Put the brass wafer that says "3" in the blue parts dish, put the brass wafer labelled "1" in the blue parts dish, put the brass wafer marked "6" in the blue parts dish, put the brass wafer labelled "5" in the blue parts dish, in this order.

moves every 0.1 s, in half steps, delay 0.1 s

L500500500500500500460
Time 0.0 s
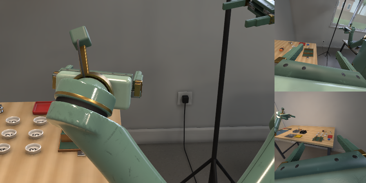C524 R572581567407510464462482591110e645642569 L486575433507517598600505492110e530619372

L494502509498496497460
L480506524494488494460
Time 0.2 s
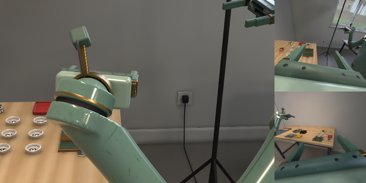C524 R572581567407510464462481591110e645642569 L485575433506517598600505493080e530619372

R502498499 L464510541492480491460
L453514554487474487460
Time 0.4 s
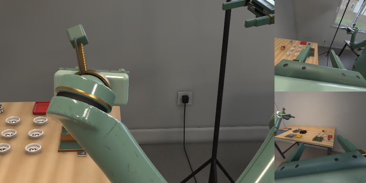C524 R572581567407510464462482591110e645642569 L483576436502520598600502498050e529619372

L450518561486472485488e478492518
L450520564486470485500e476492522
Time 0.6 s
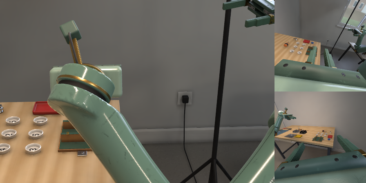C524 R572581567407510464462482591110e645642569 L478577443494525597600497507022e527618373

L454520566487468482500e473490521
L456520567485468483500e471486522
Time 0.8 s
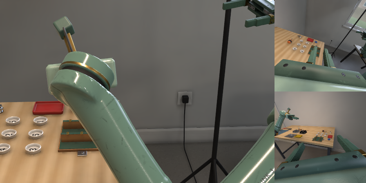C524 R572581567407510464462482591110e645642569 L473580450485530594598492518022e525617376

L459522567486468485500
L462522568486468485500
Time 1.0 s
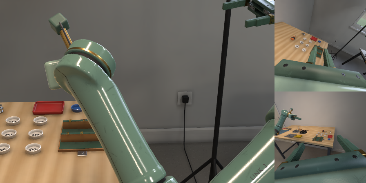C524 R572581567407510464463482591110e645642569 L468582457477537590595488529022e522615378

L468522566486468485500
L472522566486468485500
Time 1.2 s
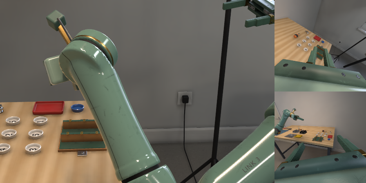C524 R572581567407510464463481591110e645642569 L464584465470543585590484540022e518613381

L478524567485468483500
L484524566485468483500
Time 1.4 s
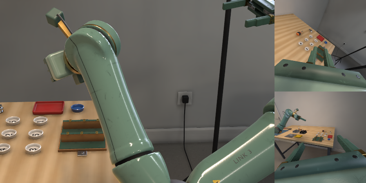C524 R572581567407510464463482591110e645642569 L462587472463549579584482551022e515610385

L489524566486468485500
L494526562488470484500
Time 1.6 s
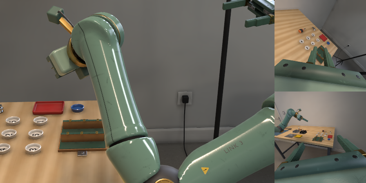C524 R572581567407510464463482591110e645642569 L460590479458556571577480561022e511608391

L500526561487470482500e468468559
L505526558485470483500e469454552
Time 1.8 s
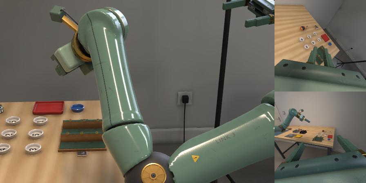C524 R572581567407510464463482591110e645642569 L460593486454562564568479570022e507606397

L508524556486470485500e472446550
L512524551486470485500e476444552
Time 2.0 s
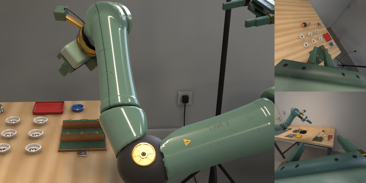C524 R572581567407510464463482591110e645642569 L461595492451568555559479578022e504601403

L518524548485470483500e480444559
L521524546485470483500e484442562
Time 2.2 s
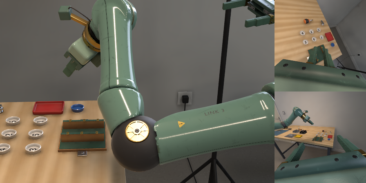C524 R572581567407510464463482591110e645642569 L462598497450573545549481585022e502595409

L523524545485470483500e489442563
L525524541485470483500e494448567
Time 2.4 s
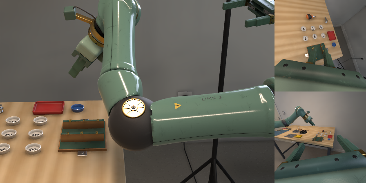C524 R572581567407510464463482591110e645642569 L464601502450579535538483591022e500589415

L530522538485470483500e499454568
L534522536485470483500e503456571
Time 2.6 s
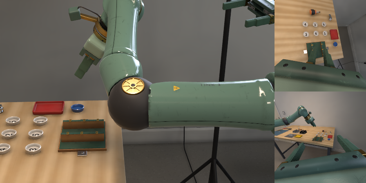C524 R572581567407510464463482591110e645642569 L467604506451583525526486596022e500584422

L534520533485472483500e508456570
L536518532487472482500e512460570
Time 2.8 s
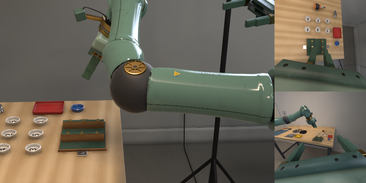C524 R572581567407510464463482591110e645642569 L471606510454587515515491598022e500579430

L534514529488472484500e516464565
L532512525487476487500e518470557
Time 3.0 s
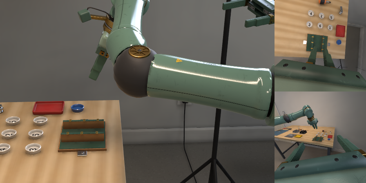C524 R572581567407510464463482591110e645642569 L474608513458591506504495600022e501575437

L524508516492484491500e513478541
hold
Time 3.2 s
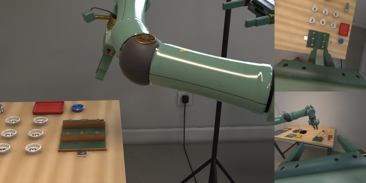C524 R572581567407510464463482591110e645642569 L477609516462592499496500600022e504571444

hold
hold
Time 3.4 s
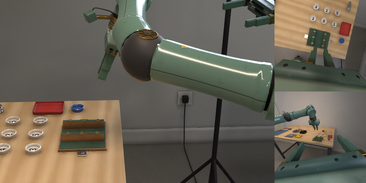C524 R572581567407510464462482591110e645642569 L478610516463593498494500600022e504570446

hold
R501506502e514502503 L500506500500500500500
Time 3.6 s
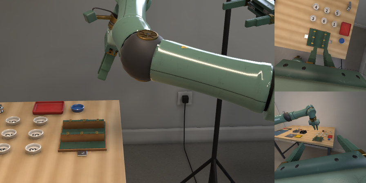C524 R572581567407510464462482591110e645642569 L478610516463593498494500600022e504570445

R498518501e535506511 L500518500e496506500
R498532501499500498500e548514517 L498534501e490514499
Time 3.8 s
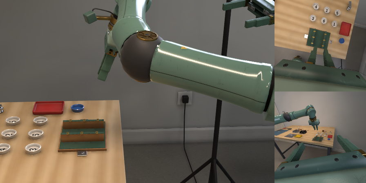C524 R572582567407510464462481591110e646642569 L478611516463593498494500600022e504570445

R498544501e552524515 L498546501499500498500e486524499
R500552500e545532508 L498554501e483534499
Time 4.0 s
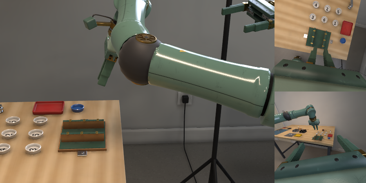C524 R571586567407511464463482591110e651644571 L478615516463593497494500600022e503572445

R500550500e534534505 L500550500e483536499
R500542500498500501500e523534507 L500542500e482534497
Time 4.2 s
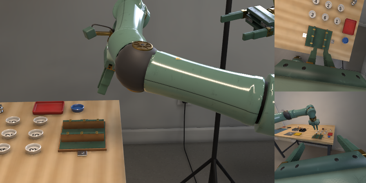C524 R571592567407511464462482591110e656647572 L478621516463593497494501600022e502576445

R500538500e515534509 L502538499e483532499
R502542499e513536506 L502540499e483534499
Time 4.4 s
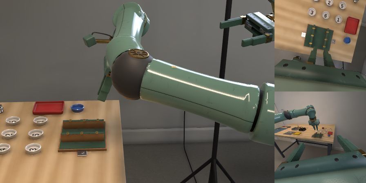C524 R571597567407511464463482591110e659650572 L477626516463593497494501600022e500579445

R502542499e515536505 L502542499e483536499
R502540499e521528508 L502540499e483534499
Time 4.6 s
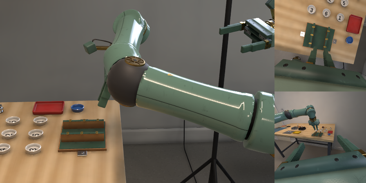C524 R571602567407511464463482591110e660654573 L478630516463593497494501600022e498583445

R499542503e530520510 L502538499e483534499
R494548506498498497500e521524511 L502536499e483532499
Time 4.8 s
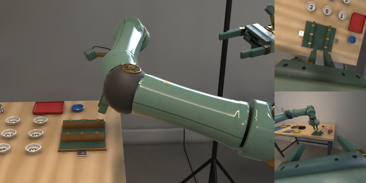C524 R571606567407511464463482591110e662657574 L478635516463593497494500600022e496587445

R490546506e503530512 L502528499e485526498
R491532505498500497500e493530511 L502514496501500502500e489514497
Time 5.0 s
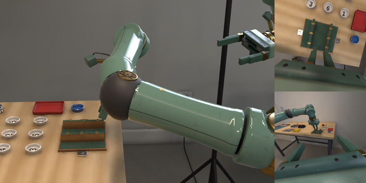C524 R570611568408512463462484591110e665660575 L478639516463593497494500600022e494590445

Re495514508 Le496502498
R502498499500500500500 L503496498
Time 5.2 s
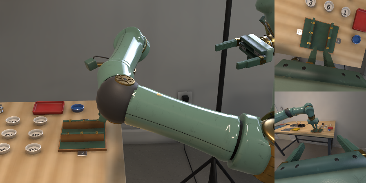C524 R569614569408513463462485591110e664663576 L478640516463593498494500600022e493592445

R503498498
hold
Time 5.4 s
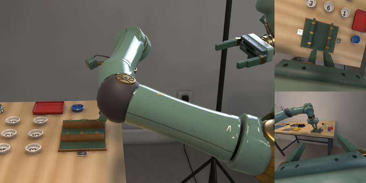C524 R570613569408512463462484591110e664663577 L478639516462593498494500600022e493591444

hold
L499492494
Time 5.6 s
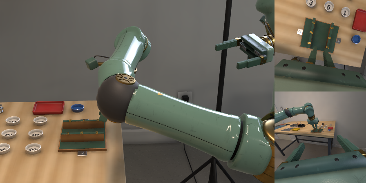C524 R569614569408512463462484591110e664663576 L478640516463593498494500600022e493592444

L498484485
L494486466
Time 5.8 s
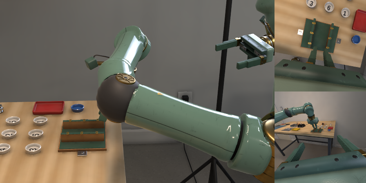C524 R569614569408512463462484591110e664663576 L478639515463593498494500600022e493591444

L489498448500498500500
R501500497 L484520451
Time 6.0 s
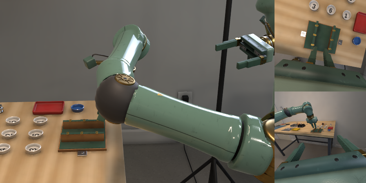C524 R570614569408512463462484591110e664663576 L477637511463593498494500600022e492590441

L484538465
L488538484
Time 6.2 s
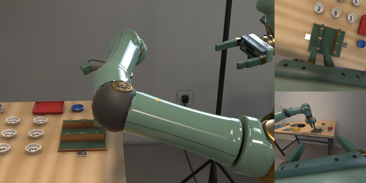C524 R570614568408512463462484591110e664663576 L475640506463593498493500600022e491592436

L494528494
hold
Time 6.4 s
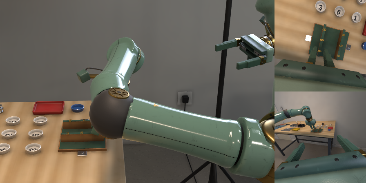C524 R569614569408513463462485591110e664663576 L474644505463593498493500600022e490594434

L499504498
hold
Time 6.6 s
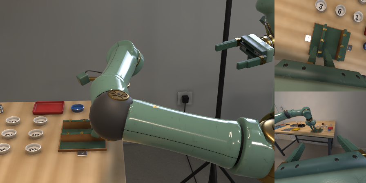C524 R569614569408512463462484591110e664663576 L474645505463593498493500600022e490595434

hold
L502500499500498500497
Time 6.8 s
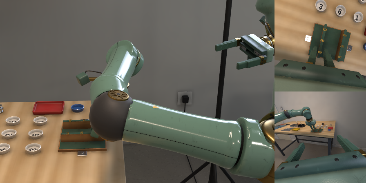C524 R569614569408513463462484591110e664663576 L473645505463593497493500600022e490595434

hold
L502498499500500500497
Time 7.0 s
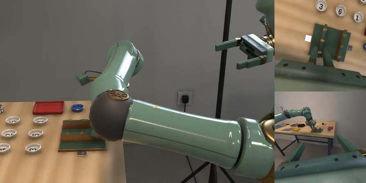C524 R569614569408513463462484591110e664663576 L473645505463593497492500600019e490595434

L500498500
L500498500500500500497
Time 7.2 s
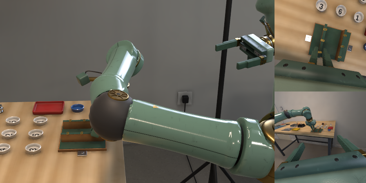C524 R569614569408513463462484591110e664663576 L473645505463593497493500600016e490595434

hold
L502500499500500500497
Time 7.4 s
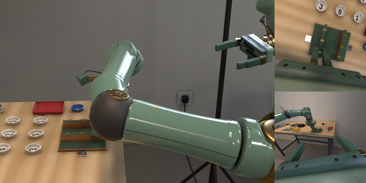C524 R569614569408513463462484591110e664663576 L473645505463593497492500600013e490595434

hold
L502500499500500500497
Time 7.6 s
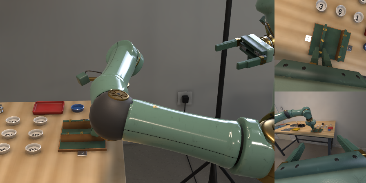C524 R569614569408513463462484591110e664663576 L473645505463593497493500600012e490595434

hold
hold
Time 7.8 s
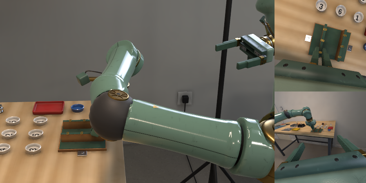C524 R569614569408513463462484591110e664663576 L473645505463593497493500600011e490595434

hold
L500488500
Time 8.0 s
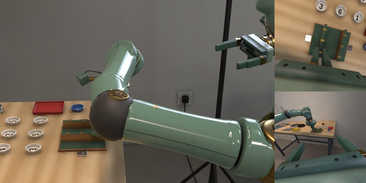C524 R569614569408513463462484591110e664663576 L473645505463593497493500600011e490595434

L499474503
L497458514501504502500
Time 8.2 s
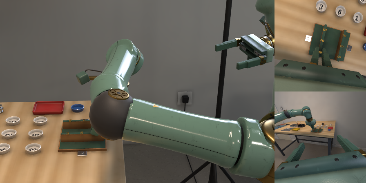C524 R569614569408513463462485591110e664663576 L473644505463593497492500600011e490595434

L493452530499508503500
L482458558500512504500
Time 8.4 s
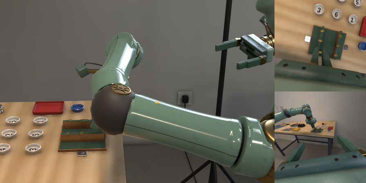C524 R569614569408512463462484591110e664663576 L473639507462593498494500600011e491593435

L472470585502518508500
L468484601502522511500
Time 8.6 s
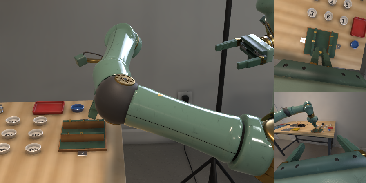C524 R570614569408512463462484591110e664663576 L471635514461592500499500600011e492590440

L467492607502526511500
L465500608502528511500
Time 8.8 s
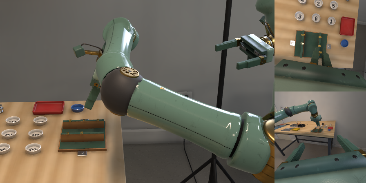C524 R569614569408513463462484591110e664663576 L468634525458591503508500600011e494590448

L463508605503526512500
L463524597503524512500
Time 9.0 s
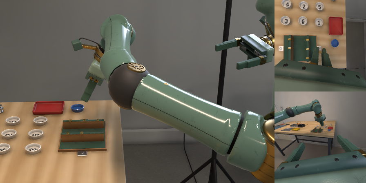C524 R569614569408513463462484591110e664663576 L464634537456589508517500598011e498591458

L463536586504520510500
L470550554502514508500
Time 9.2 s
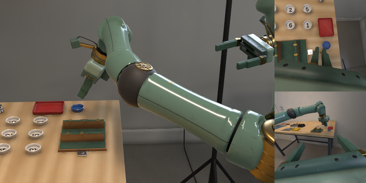C524 R569614569408513463462484591110e664663576 L461637547453588512525501597011e502594468

L478554525503508505500
L485546507
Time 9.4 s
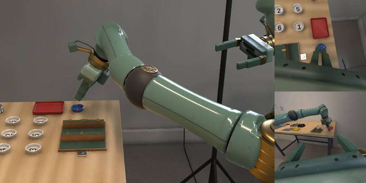C524 R570614569408513463462484591110e664663576 L458643552452587514529501596011e505599474

L491530501
L495514499
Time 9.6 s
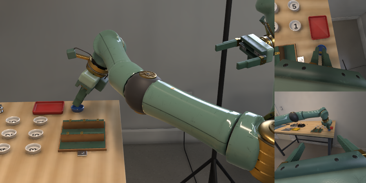C524 R569614569408513463462484591110e664663576 L456647552452587515530500595011e505602475

L499504498501500502500
hold
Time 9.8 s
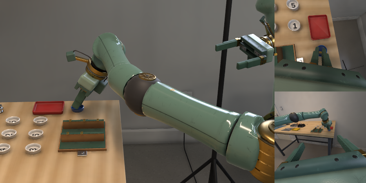C524 R570614569408513463462484591110e664663576 L456648552452586515530500595011e505603475

hold
hold
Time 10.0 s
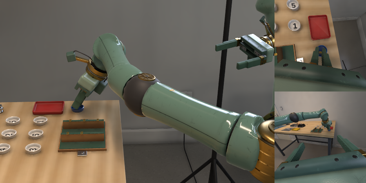C524 R570614569408513463462484591110e664663576 L456648552452586515530500595011e505603474

hold
hold
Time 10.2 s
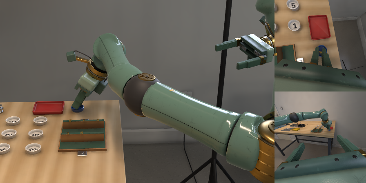C524 R569614569408513463462484591110e664663576 L456648552452586516530500595011e505603474

L502498499
hold
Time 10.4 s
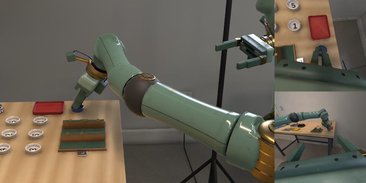C524 R569614569408513463462484591110e664663576 L456648552452586516530500595011e505603474

hold
L502498499500500500511
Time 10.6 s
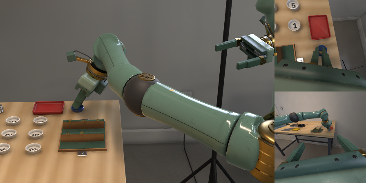C524 R569614569408512463462485591110e664663576 L456648552452586516530500595011e505603474

hold
hold
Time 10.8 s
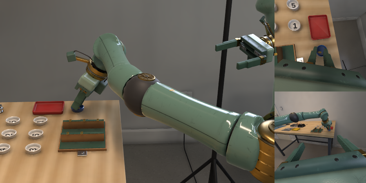C524 R569614569408512463462484591110e664663576 L456648552452586515530500595022e505603474

hold
hold
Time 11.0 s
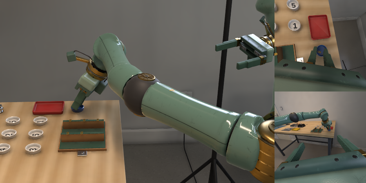C524 R569614569408512463462484591110e664663576 L456648552452586515530500595022e505603474

hold
L500486500
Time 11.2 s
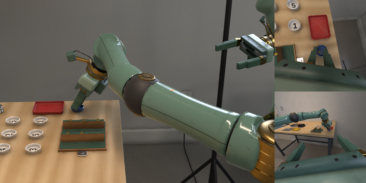C524 R569614569408513463462484591110e664663576 L456648552452586515530500595022e505603474

L501470497
L503450489499494498500
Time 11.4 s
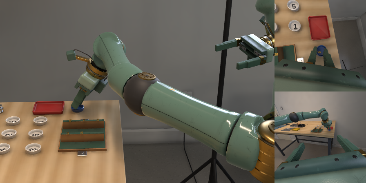C524 R569614569408513463462485591110e664663576 L456646552451586516530500595022e505603474

L502440473500486496500
L503446440500478496500
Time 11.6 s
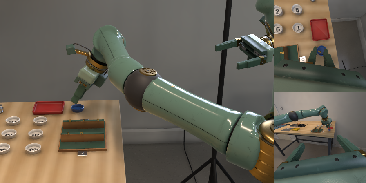C524 R569614569408513463462484591110e664663576 L456641551452587514528500596022e505600474

L505464405499472494500
L504488387498470492500
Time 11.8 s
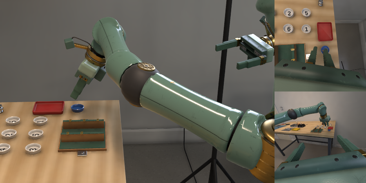C524 R570614569408512463462484591110e664663576 L456636543452587510519500598022e503596470

L502508389498470492500
L499532414499476494500
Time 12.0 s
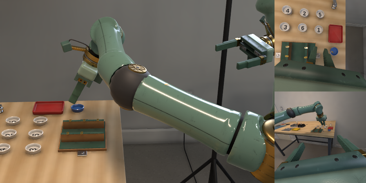C524 R569614569408512463462484591110e664663576 L456635532453588504508499600022e498593461

L494544445499484494500
L493544474498492497500
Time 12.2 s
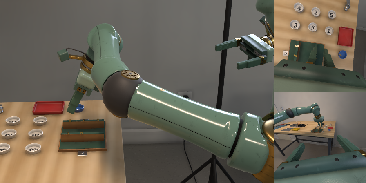C524 R570614568408512463462484591110e664663576 L456639524455589501501499600022e495593453

L494532490
L496516498
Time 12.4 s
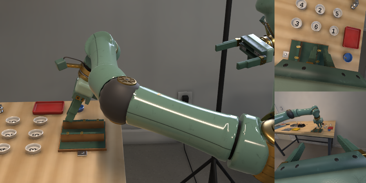C524 R569614569408513463462485591110e664663576 L455644522456590499499500600022e494595451

hold
hold
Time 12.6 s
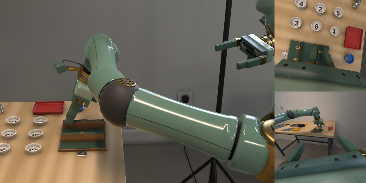C524 R569614569408513463462484591110e664663576 L454645522456590499498500600022e493597451

hold
L501498497500500500497
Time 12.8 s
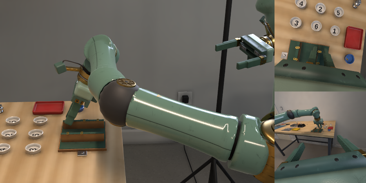C524 R569614569408513463462484591110e664663576 L454645522456590499498500600022e493597451

L500498496
L500498496500500500497
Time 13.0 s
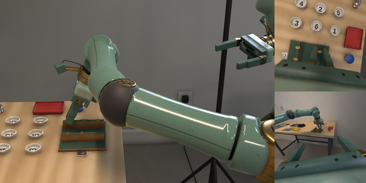C524 R569614569408513463462484591110e664663576 L454645521456590499498500600019e493597451

hold
L502498499500500500497
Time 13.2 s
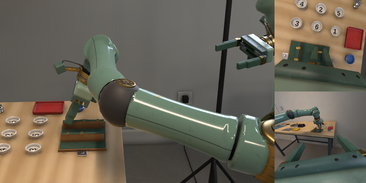C524 R569614569408513463462484591110e664663576 L454645521456590499498500600016e493597450

hold
L500498500500500500497
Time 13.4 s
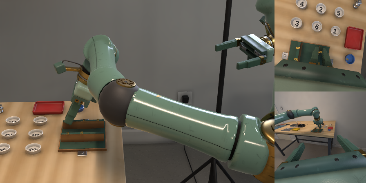C524 R569614569408513463462484591110e664663576 L454645521456590499498500600013e493597450

hold
L502498499500500500497
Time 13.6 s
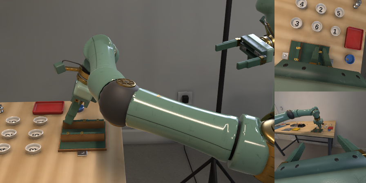C524 R569614569408513463462484591110e664663576 L454645521456590499498500600011e493597450

L502498499
hold
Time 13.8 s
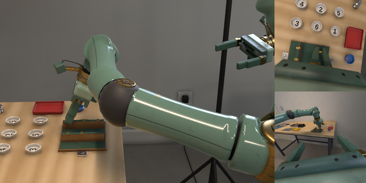C524 R569614569408513463462484591110e664663576 L454645521456590499498500600011e493596450

L500488500
L501474502
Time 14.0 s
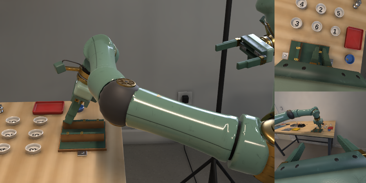C524 R569614569408513463462484591110e664663576 L454645521456590499498500600011e493596450

L505458511501504502500
L507450526501508502500
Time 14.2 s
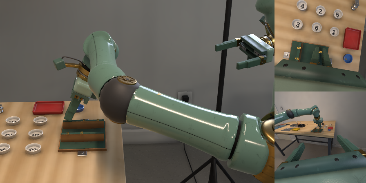C524 R569614569408513463462484591110e664663576 L454641522456590499498500600011e494595451

L508458556500514504500
L513472583500520504500
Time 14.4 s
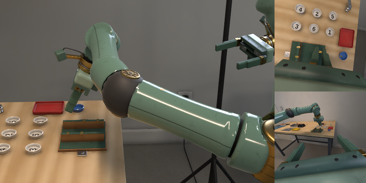C524 R569614568408513463462484591110e664663576 L455636525455589501502500600011e495593452

L517488600501526506500
L515500606502528508500
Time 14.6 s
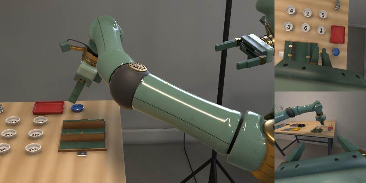C524 R569614569408513463462485591110e664663576 L457634535454589504510500599011e498592460

L511520599502526508500
L504540584501522506500
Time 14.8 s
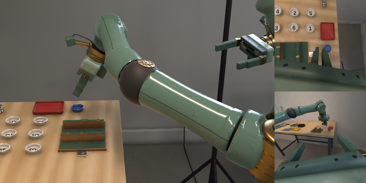C524 R569614569408513463462484591110e664663576 L458634546453587510520500598011e503593468

L495552553500516504500
L490556522502510503500
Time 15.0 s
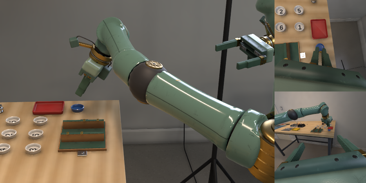C524 R569614569408513463462485591110e664663576 L459639554452587513527501596011e508597476

L489544505
L493530500
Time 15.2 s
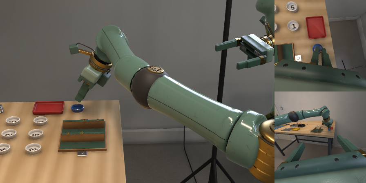C524 R569614569408513463462484591110e664663576 L458645555452586515530500595011e509601479

L497514499
L499504498
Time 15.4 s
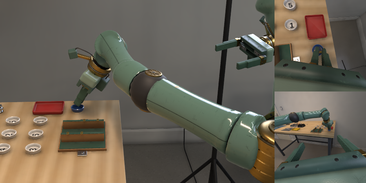C524 R569614569408513463462484591110e664663576 L457648555452586515530500595011e509603479

hold
hold
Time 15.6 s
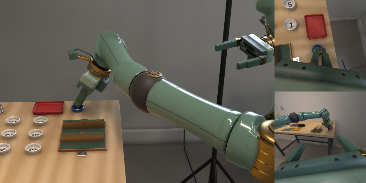C524 R570614569408513463462484591110e664663576 L457648555452586515530500595011e508603478

L502498499500500500511
hold
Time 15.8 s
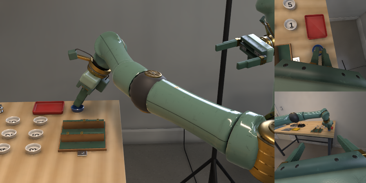C524 R570614569408513463462484591110e664663576 L457648555452586515530500595016e508603478

hold
hold
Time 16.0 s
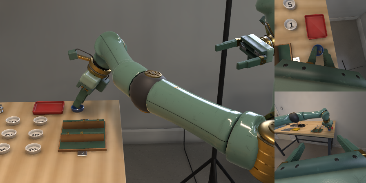C524 R569614569408512463462485591110e664663576 L457648555452586515530500595022e508603478

hold
hold
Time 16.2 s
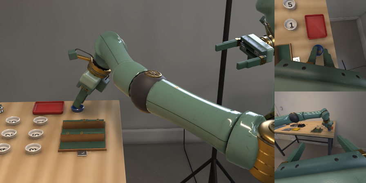C524 R569614569408512463462485591110e664663576 L457648555452586515530500595022e508603478

L500488500
L502474499
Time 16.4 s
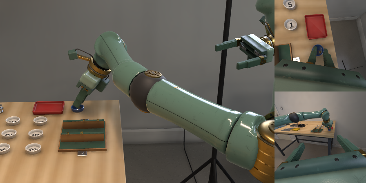C524 R569614569408513463462484591110e664663576 L457648555452586515530500595022e508603478

L506456494500498500500
L511444484501492497500
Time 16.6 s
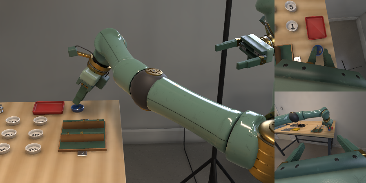C524 R569614569408512463462484591110e664663576 L457645555452586515530500595022e509602479

L525448457499484494500
L542460430498480492500e458464432
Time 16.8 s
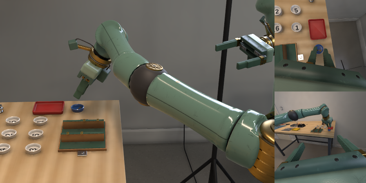C524 R569614569408512463462484591110e664663576 L458639553452587513526499597022e508598477

L552478412498476489500
L558492406498472489500
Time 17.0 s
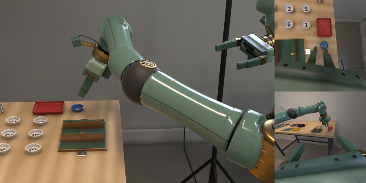C524 R570614569408512463462484591110e664663576 L463635544454588509519499598022e504594471

L556506407498474489500
L550518413496478490500
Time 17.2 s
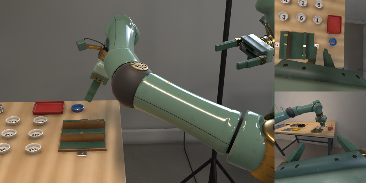C524 R569614569408512463462485591110e664663576 L469635535456589505509499600022e499592462

L530534435498484492500
L513544459497490495500
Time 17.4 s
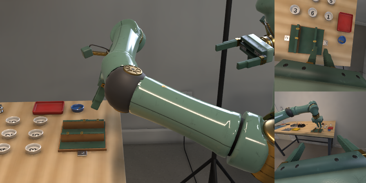C524 R570614569408512463462484591110e664663576 L473637526458591502502499600022e496591454

L503542482
L499528494499498498500
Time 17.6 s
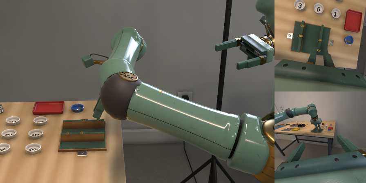C524 R569614569408513463462485591110e664663576 L473642523459591500499500600022e494593450

L498514497
L499504498
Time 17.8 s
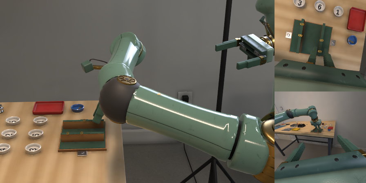C524 R569614569408513463462485591110e664663576 L473645523459591500499500600022e494595450

hold
hold
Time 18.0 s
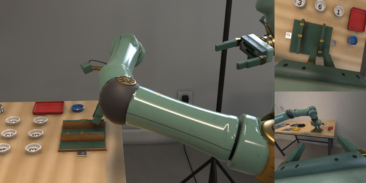C524 R569614569408513463462484591110e664663576 L473645523460591500498500600022e493595450

L502498499500500500497
hold
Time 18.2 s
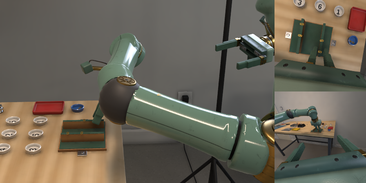C524 R569614569408513463462484591110e664663576 L473645523460591499499500600022e493595450

L500498500500500500497
hold
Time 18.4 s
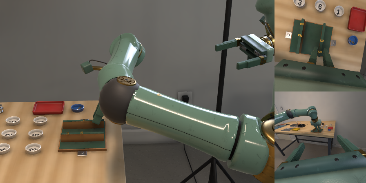C524 R569614569408513463462484591110e664663576 L473645523460591499499500600015e493595450

L502500499500500500497
hold
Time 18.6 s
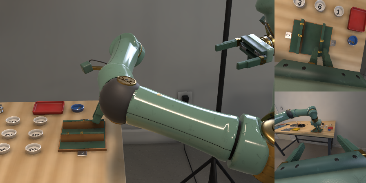C524 R569614569408513463462484591110e664663576 L473645523460591499499500600012e493595450

L502498499500500500497
L500498500
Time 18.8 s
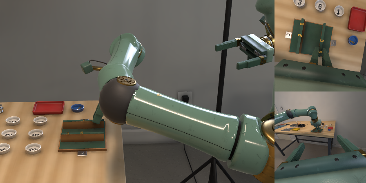C524 R569614569408513463462484591110e664663576 L473645523460591499498500600011e493595450

hold
hold
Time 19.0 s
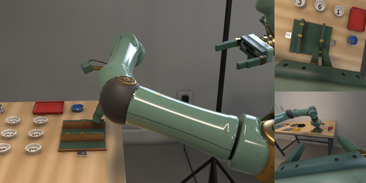C524 R569614569408513463462484591110e664663576 L473645523460592499499500600011e493595450

hold
L502488499
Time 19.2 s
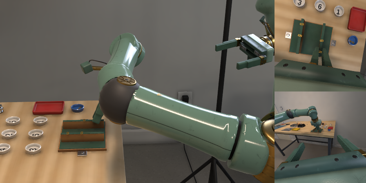C524 R569614569408513463462484591110e664663576 L473645523460592499499500600011e493595450

L500474500
L495460510501504502500
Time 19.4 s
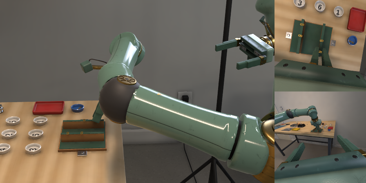C524 R569614569408513463462485591110e664663576 L473644523460592499499500600011e494595450

L487456524501508502500
L472462550500514504500
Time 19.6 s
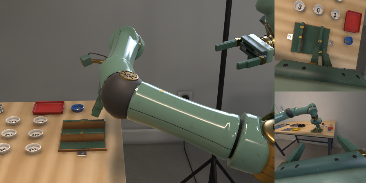C524 R569614569408512463462484591110e664663576 L472639524459591500500500600011e494593451

L460474573501520509500
L453490587502526511500
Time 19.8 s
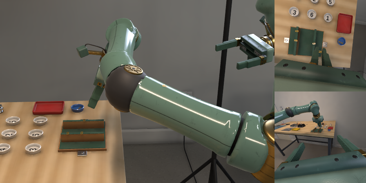C524 R569614569408513463462484591110e664663576 L469636530458591503506500600011e496591455

L448502591503528512500
L448518583503526512500
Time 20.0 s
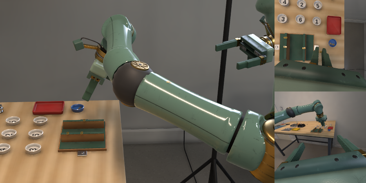C524 R569614569408513463462484591110e664663576 L464635540455589507516500599011e499592462

L453534569504522510500
L463548544502516508500
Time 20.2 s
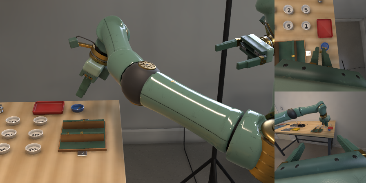C524 R569614569408513463462484591110e664663576 L459637548453588511524500597011e504595471

L476552519501510506500
L487542506
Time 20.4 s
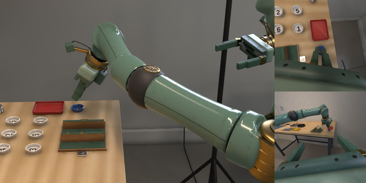C524 R569614569408513463462484591110e664663576 L456643552452587514529501596011e507599476

L491528501
hold
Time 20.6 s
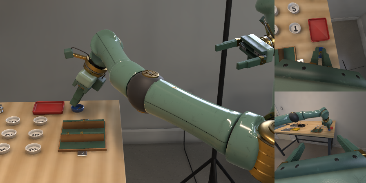C524 R569614569408513463462484591110e664663576 L454647553452586515530501595011e507602477

L499504498
hold
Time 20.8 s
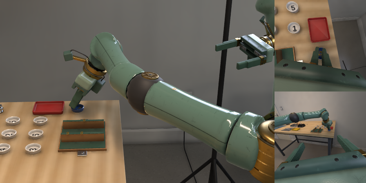C524 R569614569408513463462484591110e664663576 L454648553452586515530501595011e507603477

hold
L502498499500500500511
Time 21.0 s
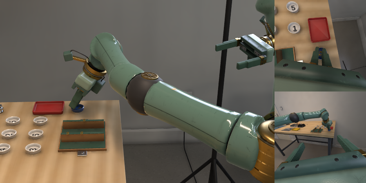C524 R569614569408513463462484591110e664663576 L454648553452586515530500595011e507604476

hold
hold
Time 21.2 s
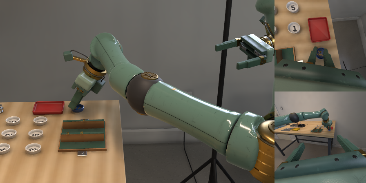C524 R569614569408513463462485591110e664663576 L454648553452586515530501595022e507604476

hold
hold
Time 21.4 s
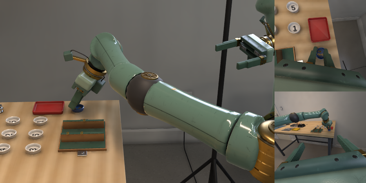C524 R569614569408512463462484591110e664663576 L454648552452586515530501595022e506603476

hold
L500488500
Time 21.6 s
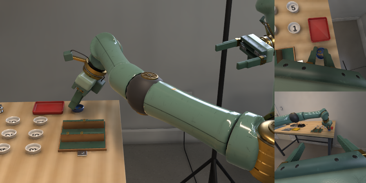C524 R569614569408512463462484591110e664663576 L454648552452586515530501595022e506603476

L502474499
L502456492502498499500
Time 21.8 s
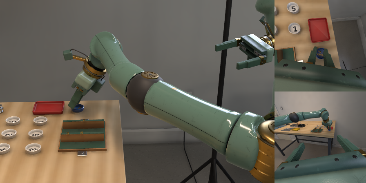C524 R569614569408513463462485591110e664663576 L454647553452586515530500595022e507603476

L504446479501494497500
L506448449500486496500
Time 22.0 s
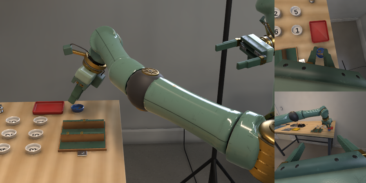C524 R569614569408512463462484591110e664663576 L454642551452586515529500596022e506601476

L509460419500480496500
L508476399499474494500
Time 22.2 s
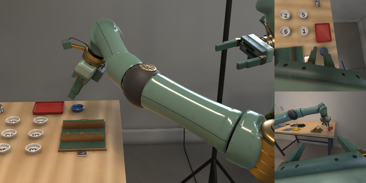C524 R570614569408512463462484591110e664663576 L455637545452587512523500597022e504597472

L510488390499472491500
L511498388498470489500
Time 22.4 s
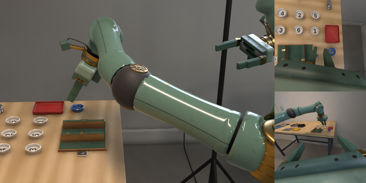C524 R569614568408512463462484591110e664663576 L455635535453588508514499599022e499593462

L511504388498470489500e472498412
L510512393496472490500e478506415
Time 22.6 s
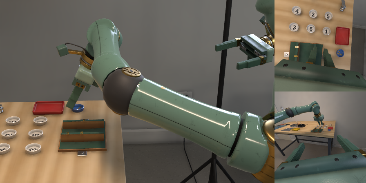C524 R570614569408512463462484591110e664663576 L456635523455589503504499600022e495591452

L508520401498478492500e484504423
L502532426499484494500e489512439
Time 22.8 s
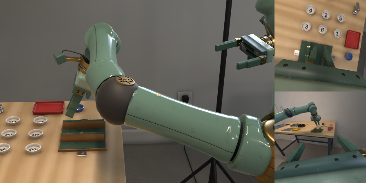C524 R569614569408512463462485591110e664663576 L456636512458591498494499600022e492592443

L495540454
L494540478499496498500
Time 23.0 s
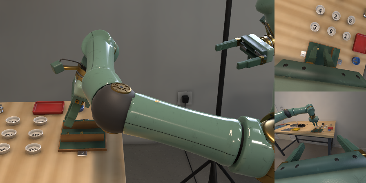C524 R570614568408512463462484591110e664663576 L456640505459591497490499599022e491593436

L493526493
L499514498
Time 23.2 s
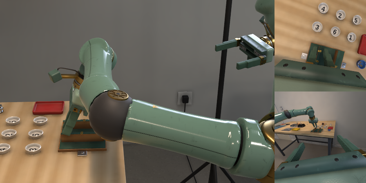C524 R569614569408513463462485591110e664663576 L455644504460591496489500599022e490595434

hold
hold
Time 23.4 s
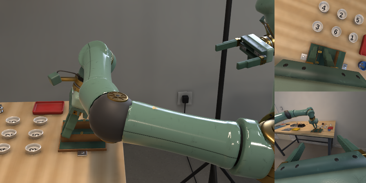C524 R569614569408513463462484591110e664663577 L455645504460591496489500599022e490597434

hold
L500498500500500500497
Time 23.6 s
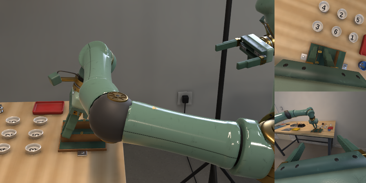C524 R569614569408513463462484591110e664663577 L455645504460591496489500599022e490597434

hold
L500498500500500500497
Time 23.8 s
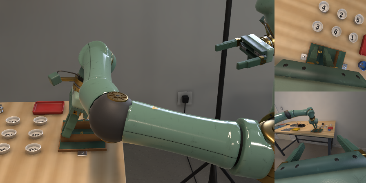C524 R569614569408513463462484591110e664663576 L455645504460591496489500599019e490597434

hold
L502498499500500500497
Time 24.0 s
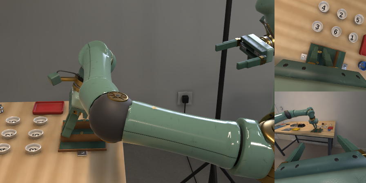C524 R569614569408513463462484591110e664663576 L455645504460591496489500599016e490597434

hold
L502498499500500500497
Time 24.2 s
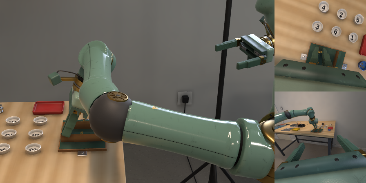C524 R569614569408513463462484591110e664663576 L455645504460591496489500599013e490596434

hold
L500500500500500500497
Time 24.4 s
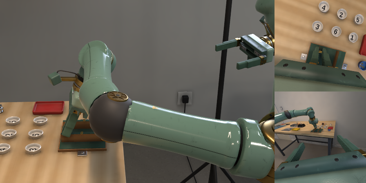C524 R569614569408513463462484591110e664663576 L455645504460591496489500599011e490596434

hold
hold
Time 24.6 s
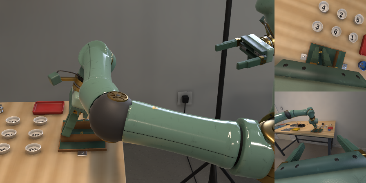C524 R569614569408513463462484591110e664663576 L455645504460591495489500599011e490596434

hold
L502486499
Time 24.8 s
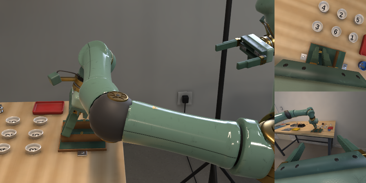C524 R569614569408513463462484591110e664663576 L455645504460591495489500599011e490597435

L501474502
L502460518501504502500
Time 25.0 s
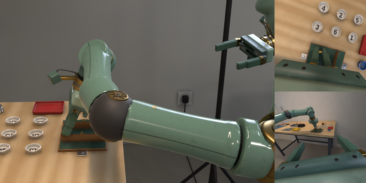C524 R569614569408513463462485591110e664663576 L455643504460591495489500599011e490596435

L502458538499508503500
L504464568500514504500
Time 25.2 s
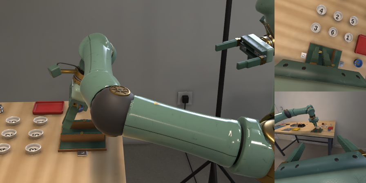C524 R569614568408513463462484591110e664663576 L455639506459591496491500600011e491594436

L505476593501520506500
L505488607500526507500
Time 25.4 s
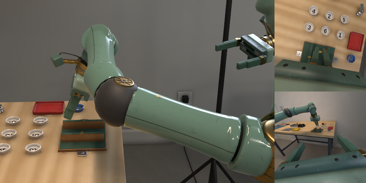C524 R569614569408513463462484591110e664663576 L456636514458591499496500600011e492592442

L505494612501528509500
L504500615502528508500
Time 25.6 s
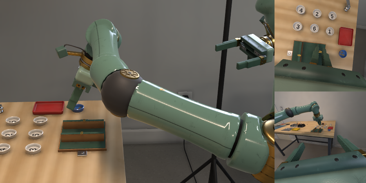C524 R569614569408513463462484591110e664663577 L456635526456590502506500600011e495592451

L502506611502528508500
L500518608502526508500
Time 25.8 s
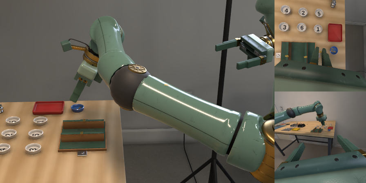C524 R569614569408513463462484591110e664663577 L457635538454589507516500599011e498593461

L497530598502522508500
L493544565502516508500
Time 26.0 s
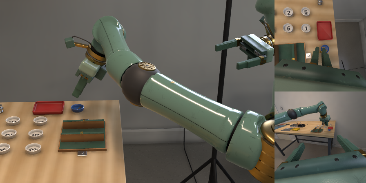C524 R569614569408513463462484591110e664663577 L457637549453588512524500597011e504596471

L489552532501510506500
L487546510
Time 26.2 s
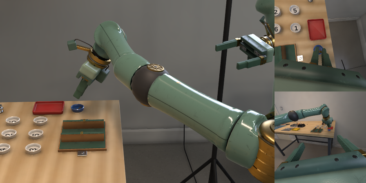C524 R570614569408513463462485591110e664663577 L457642555452587514529501596011e509600479

L492532502
L496514500
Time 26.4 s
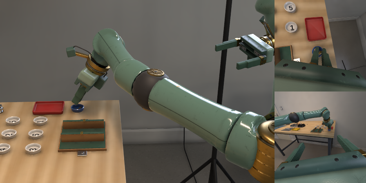C524 R569614569408513463462484591110e664663577 L455647556452586515530501595011e510603480

hold
hold
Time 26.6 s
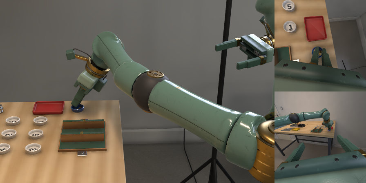C524 R569614569408513463462484591110e664663577 L455648556451586515530500595011e510604480

hold
L501498497500500500511
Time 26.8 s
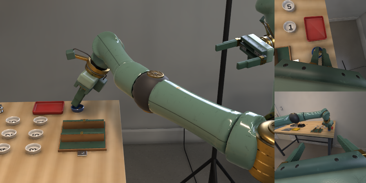C524 R570614569408513463462484591110e664663576 L455648556451586515530500595011e510604480

hold
hold
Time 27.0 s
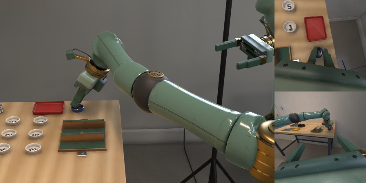C524 R569614569408513463462485591110e664663576 L455648556451586515530500595022e510604480

hold
hold
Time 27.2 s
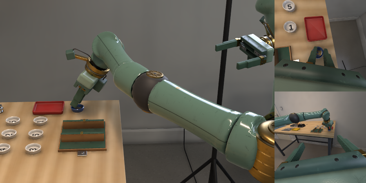C524 R569614569408512463462485591110e664663576 L455648556451586515530500595022e510604480

hold
L501482502
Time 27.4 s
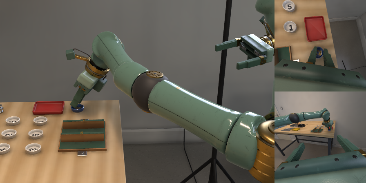C524 R569614569408512463462484591110e664663576 L455648556451586515530500595022e510604480

L503466498
L516448488
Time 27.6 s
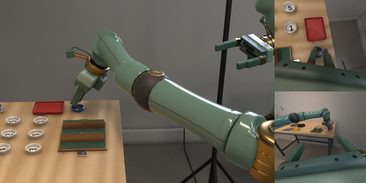C524 R569614569408513463462485591110e664663576 L455646556451586515530500595022e510604480

L529442475
L542442465
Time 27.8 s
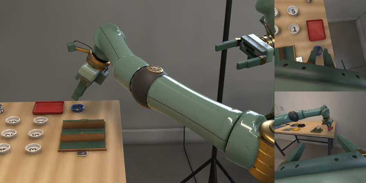C524 R569614569408512463462484591110e664663576 L457640554451586515530500595022e509600479

L546452460
L540464466
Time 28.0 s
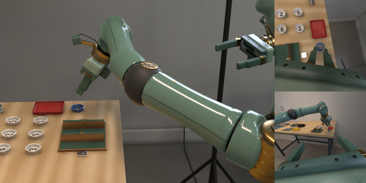C524 R569614569408512463462484591110e664663576 L461635550451586516530500595022e505596473

L528476476
L515488486
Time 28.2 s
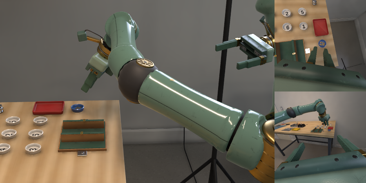C524 R570614569408512463462484591110e664663576 L465631547451586516531500595022e502592467

hold
hold
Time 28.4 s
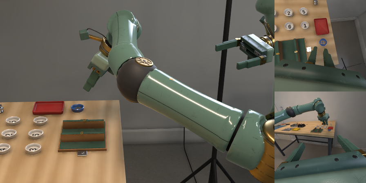C524 R570614569408512463462485591110e664663576 L466631546451586515530500595022e502591466

hold
hold
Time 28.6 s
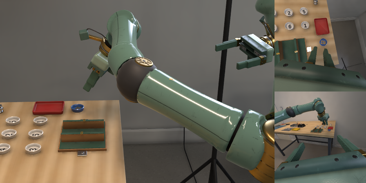C524 R569614569408513463462485591110e664663576 L466631546451586515530500595022e502591466

hold
hold
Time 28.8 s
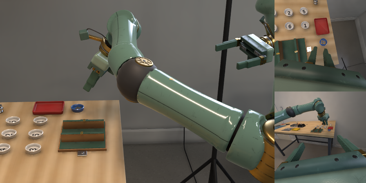C524 R569614569408513463462484591110e664663576 L466631546451586515530500595022e502591466

hold
hold
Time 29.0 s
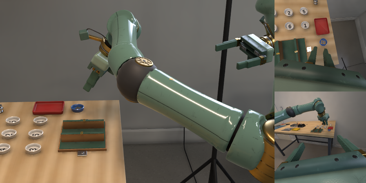C524 R569614569408513463462484591110e664663576 L466631546451586515530500595022e502591466

hold
hold
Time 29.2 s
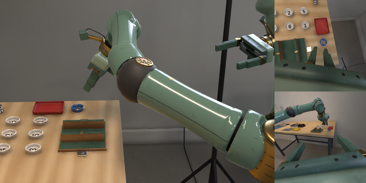C524 R569614569408513463462484591110e664663576 L466631546451586515530500595022e502591466

hold
hold
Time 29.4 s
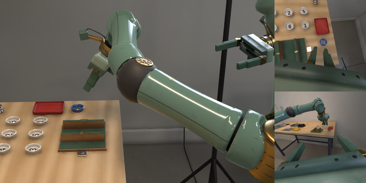C524 R569614569408513463462484591110e664663576 L466631546451586515530500595022e502591466

hold
hold
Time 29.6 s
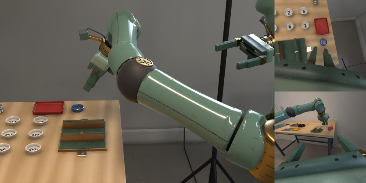C524 R569614569408513463462484591110e664663576 L466631546451586515530500595022e502591466

hold
hold
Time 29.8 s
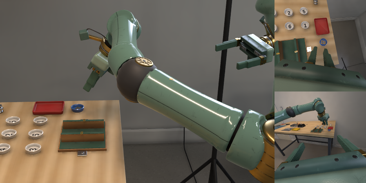C524 R569614569408513463462484591110e664663576 L466631546451586515530500595022e502591466

done
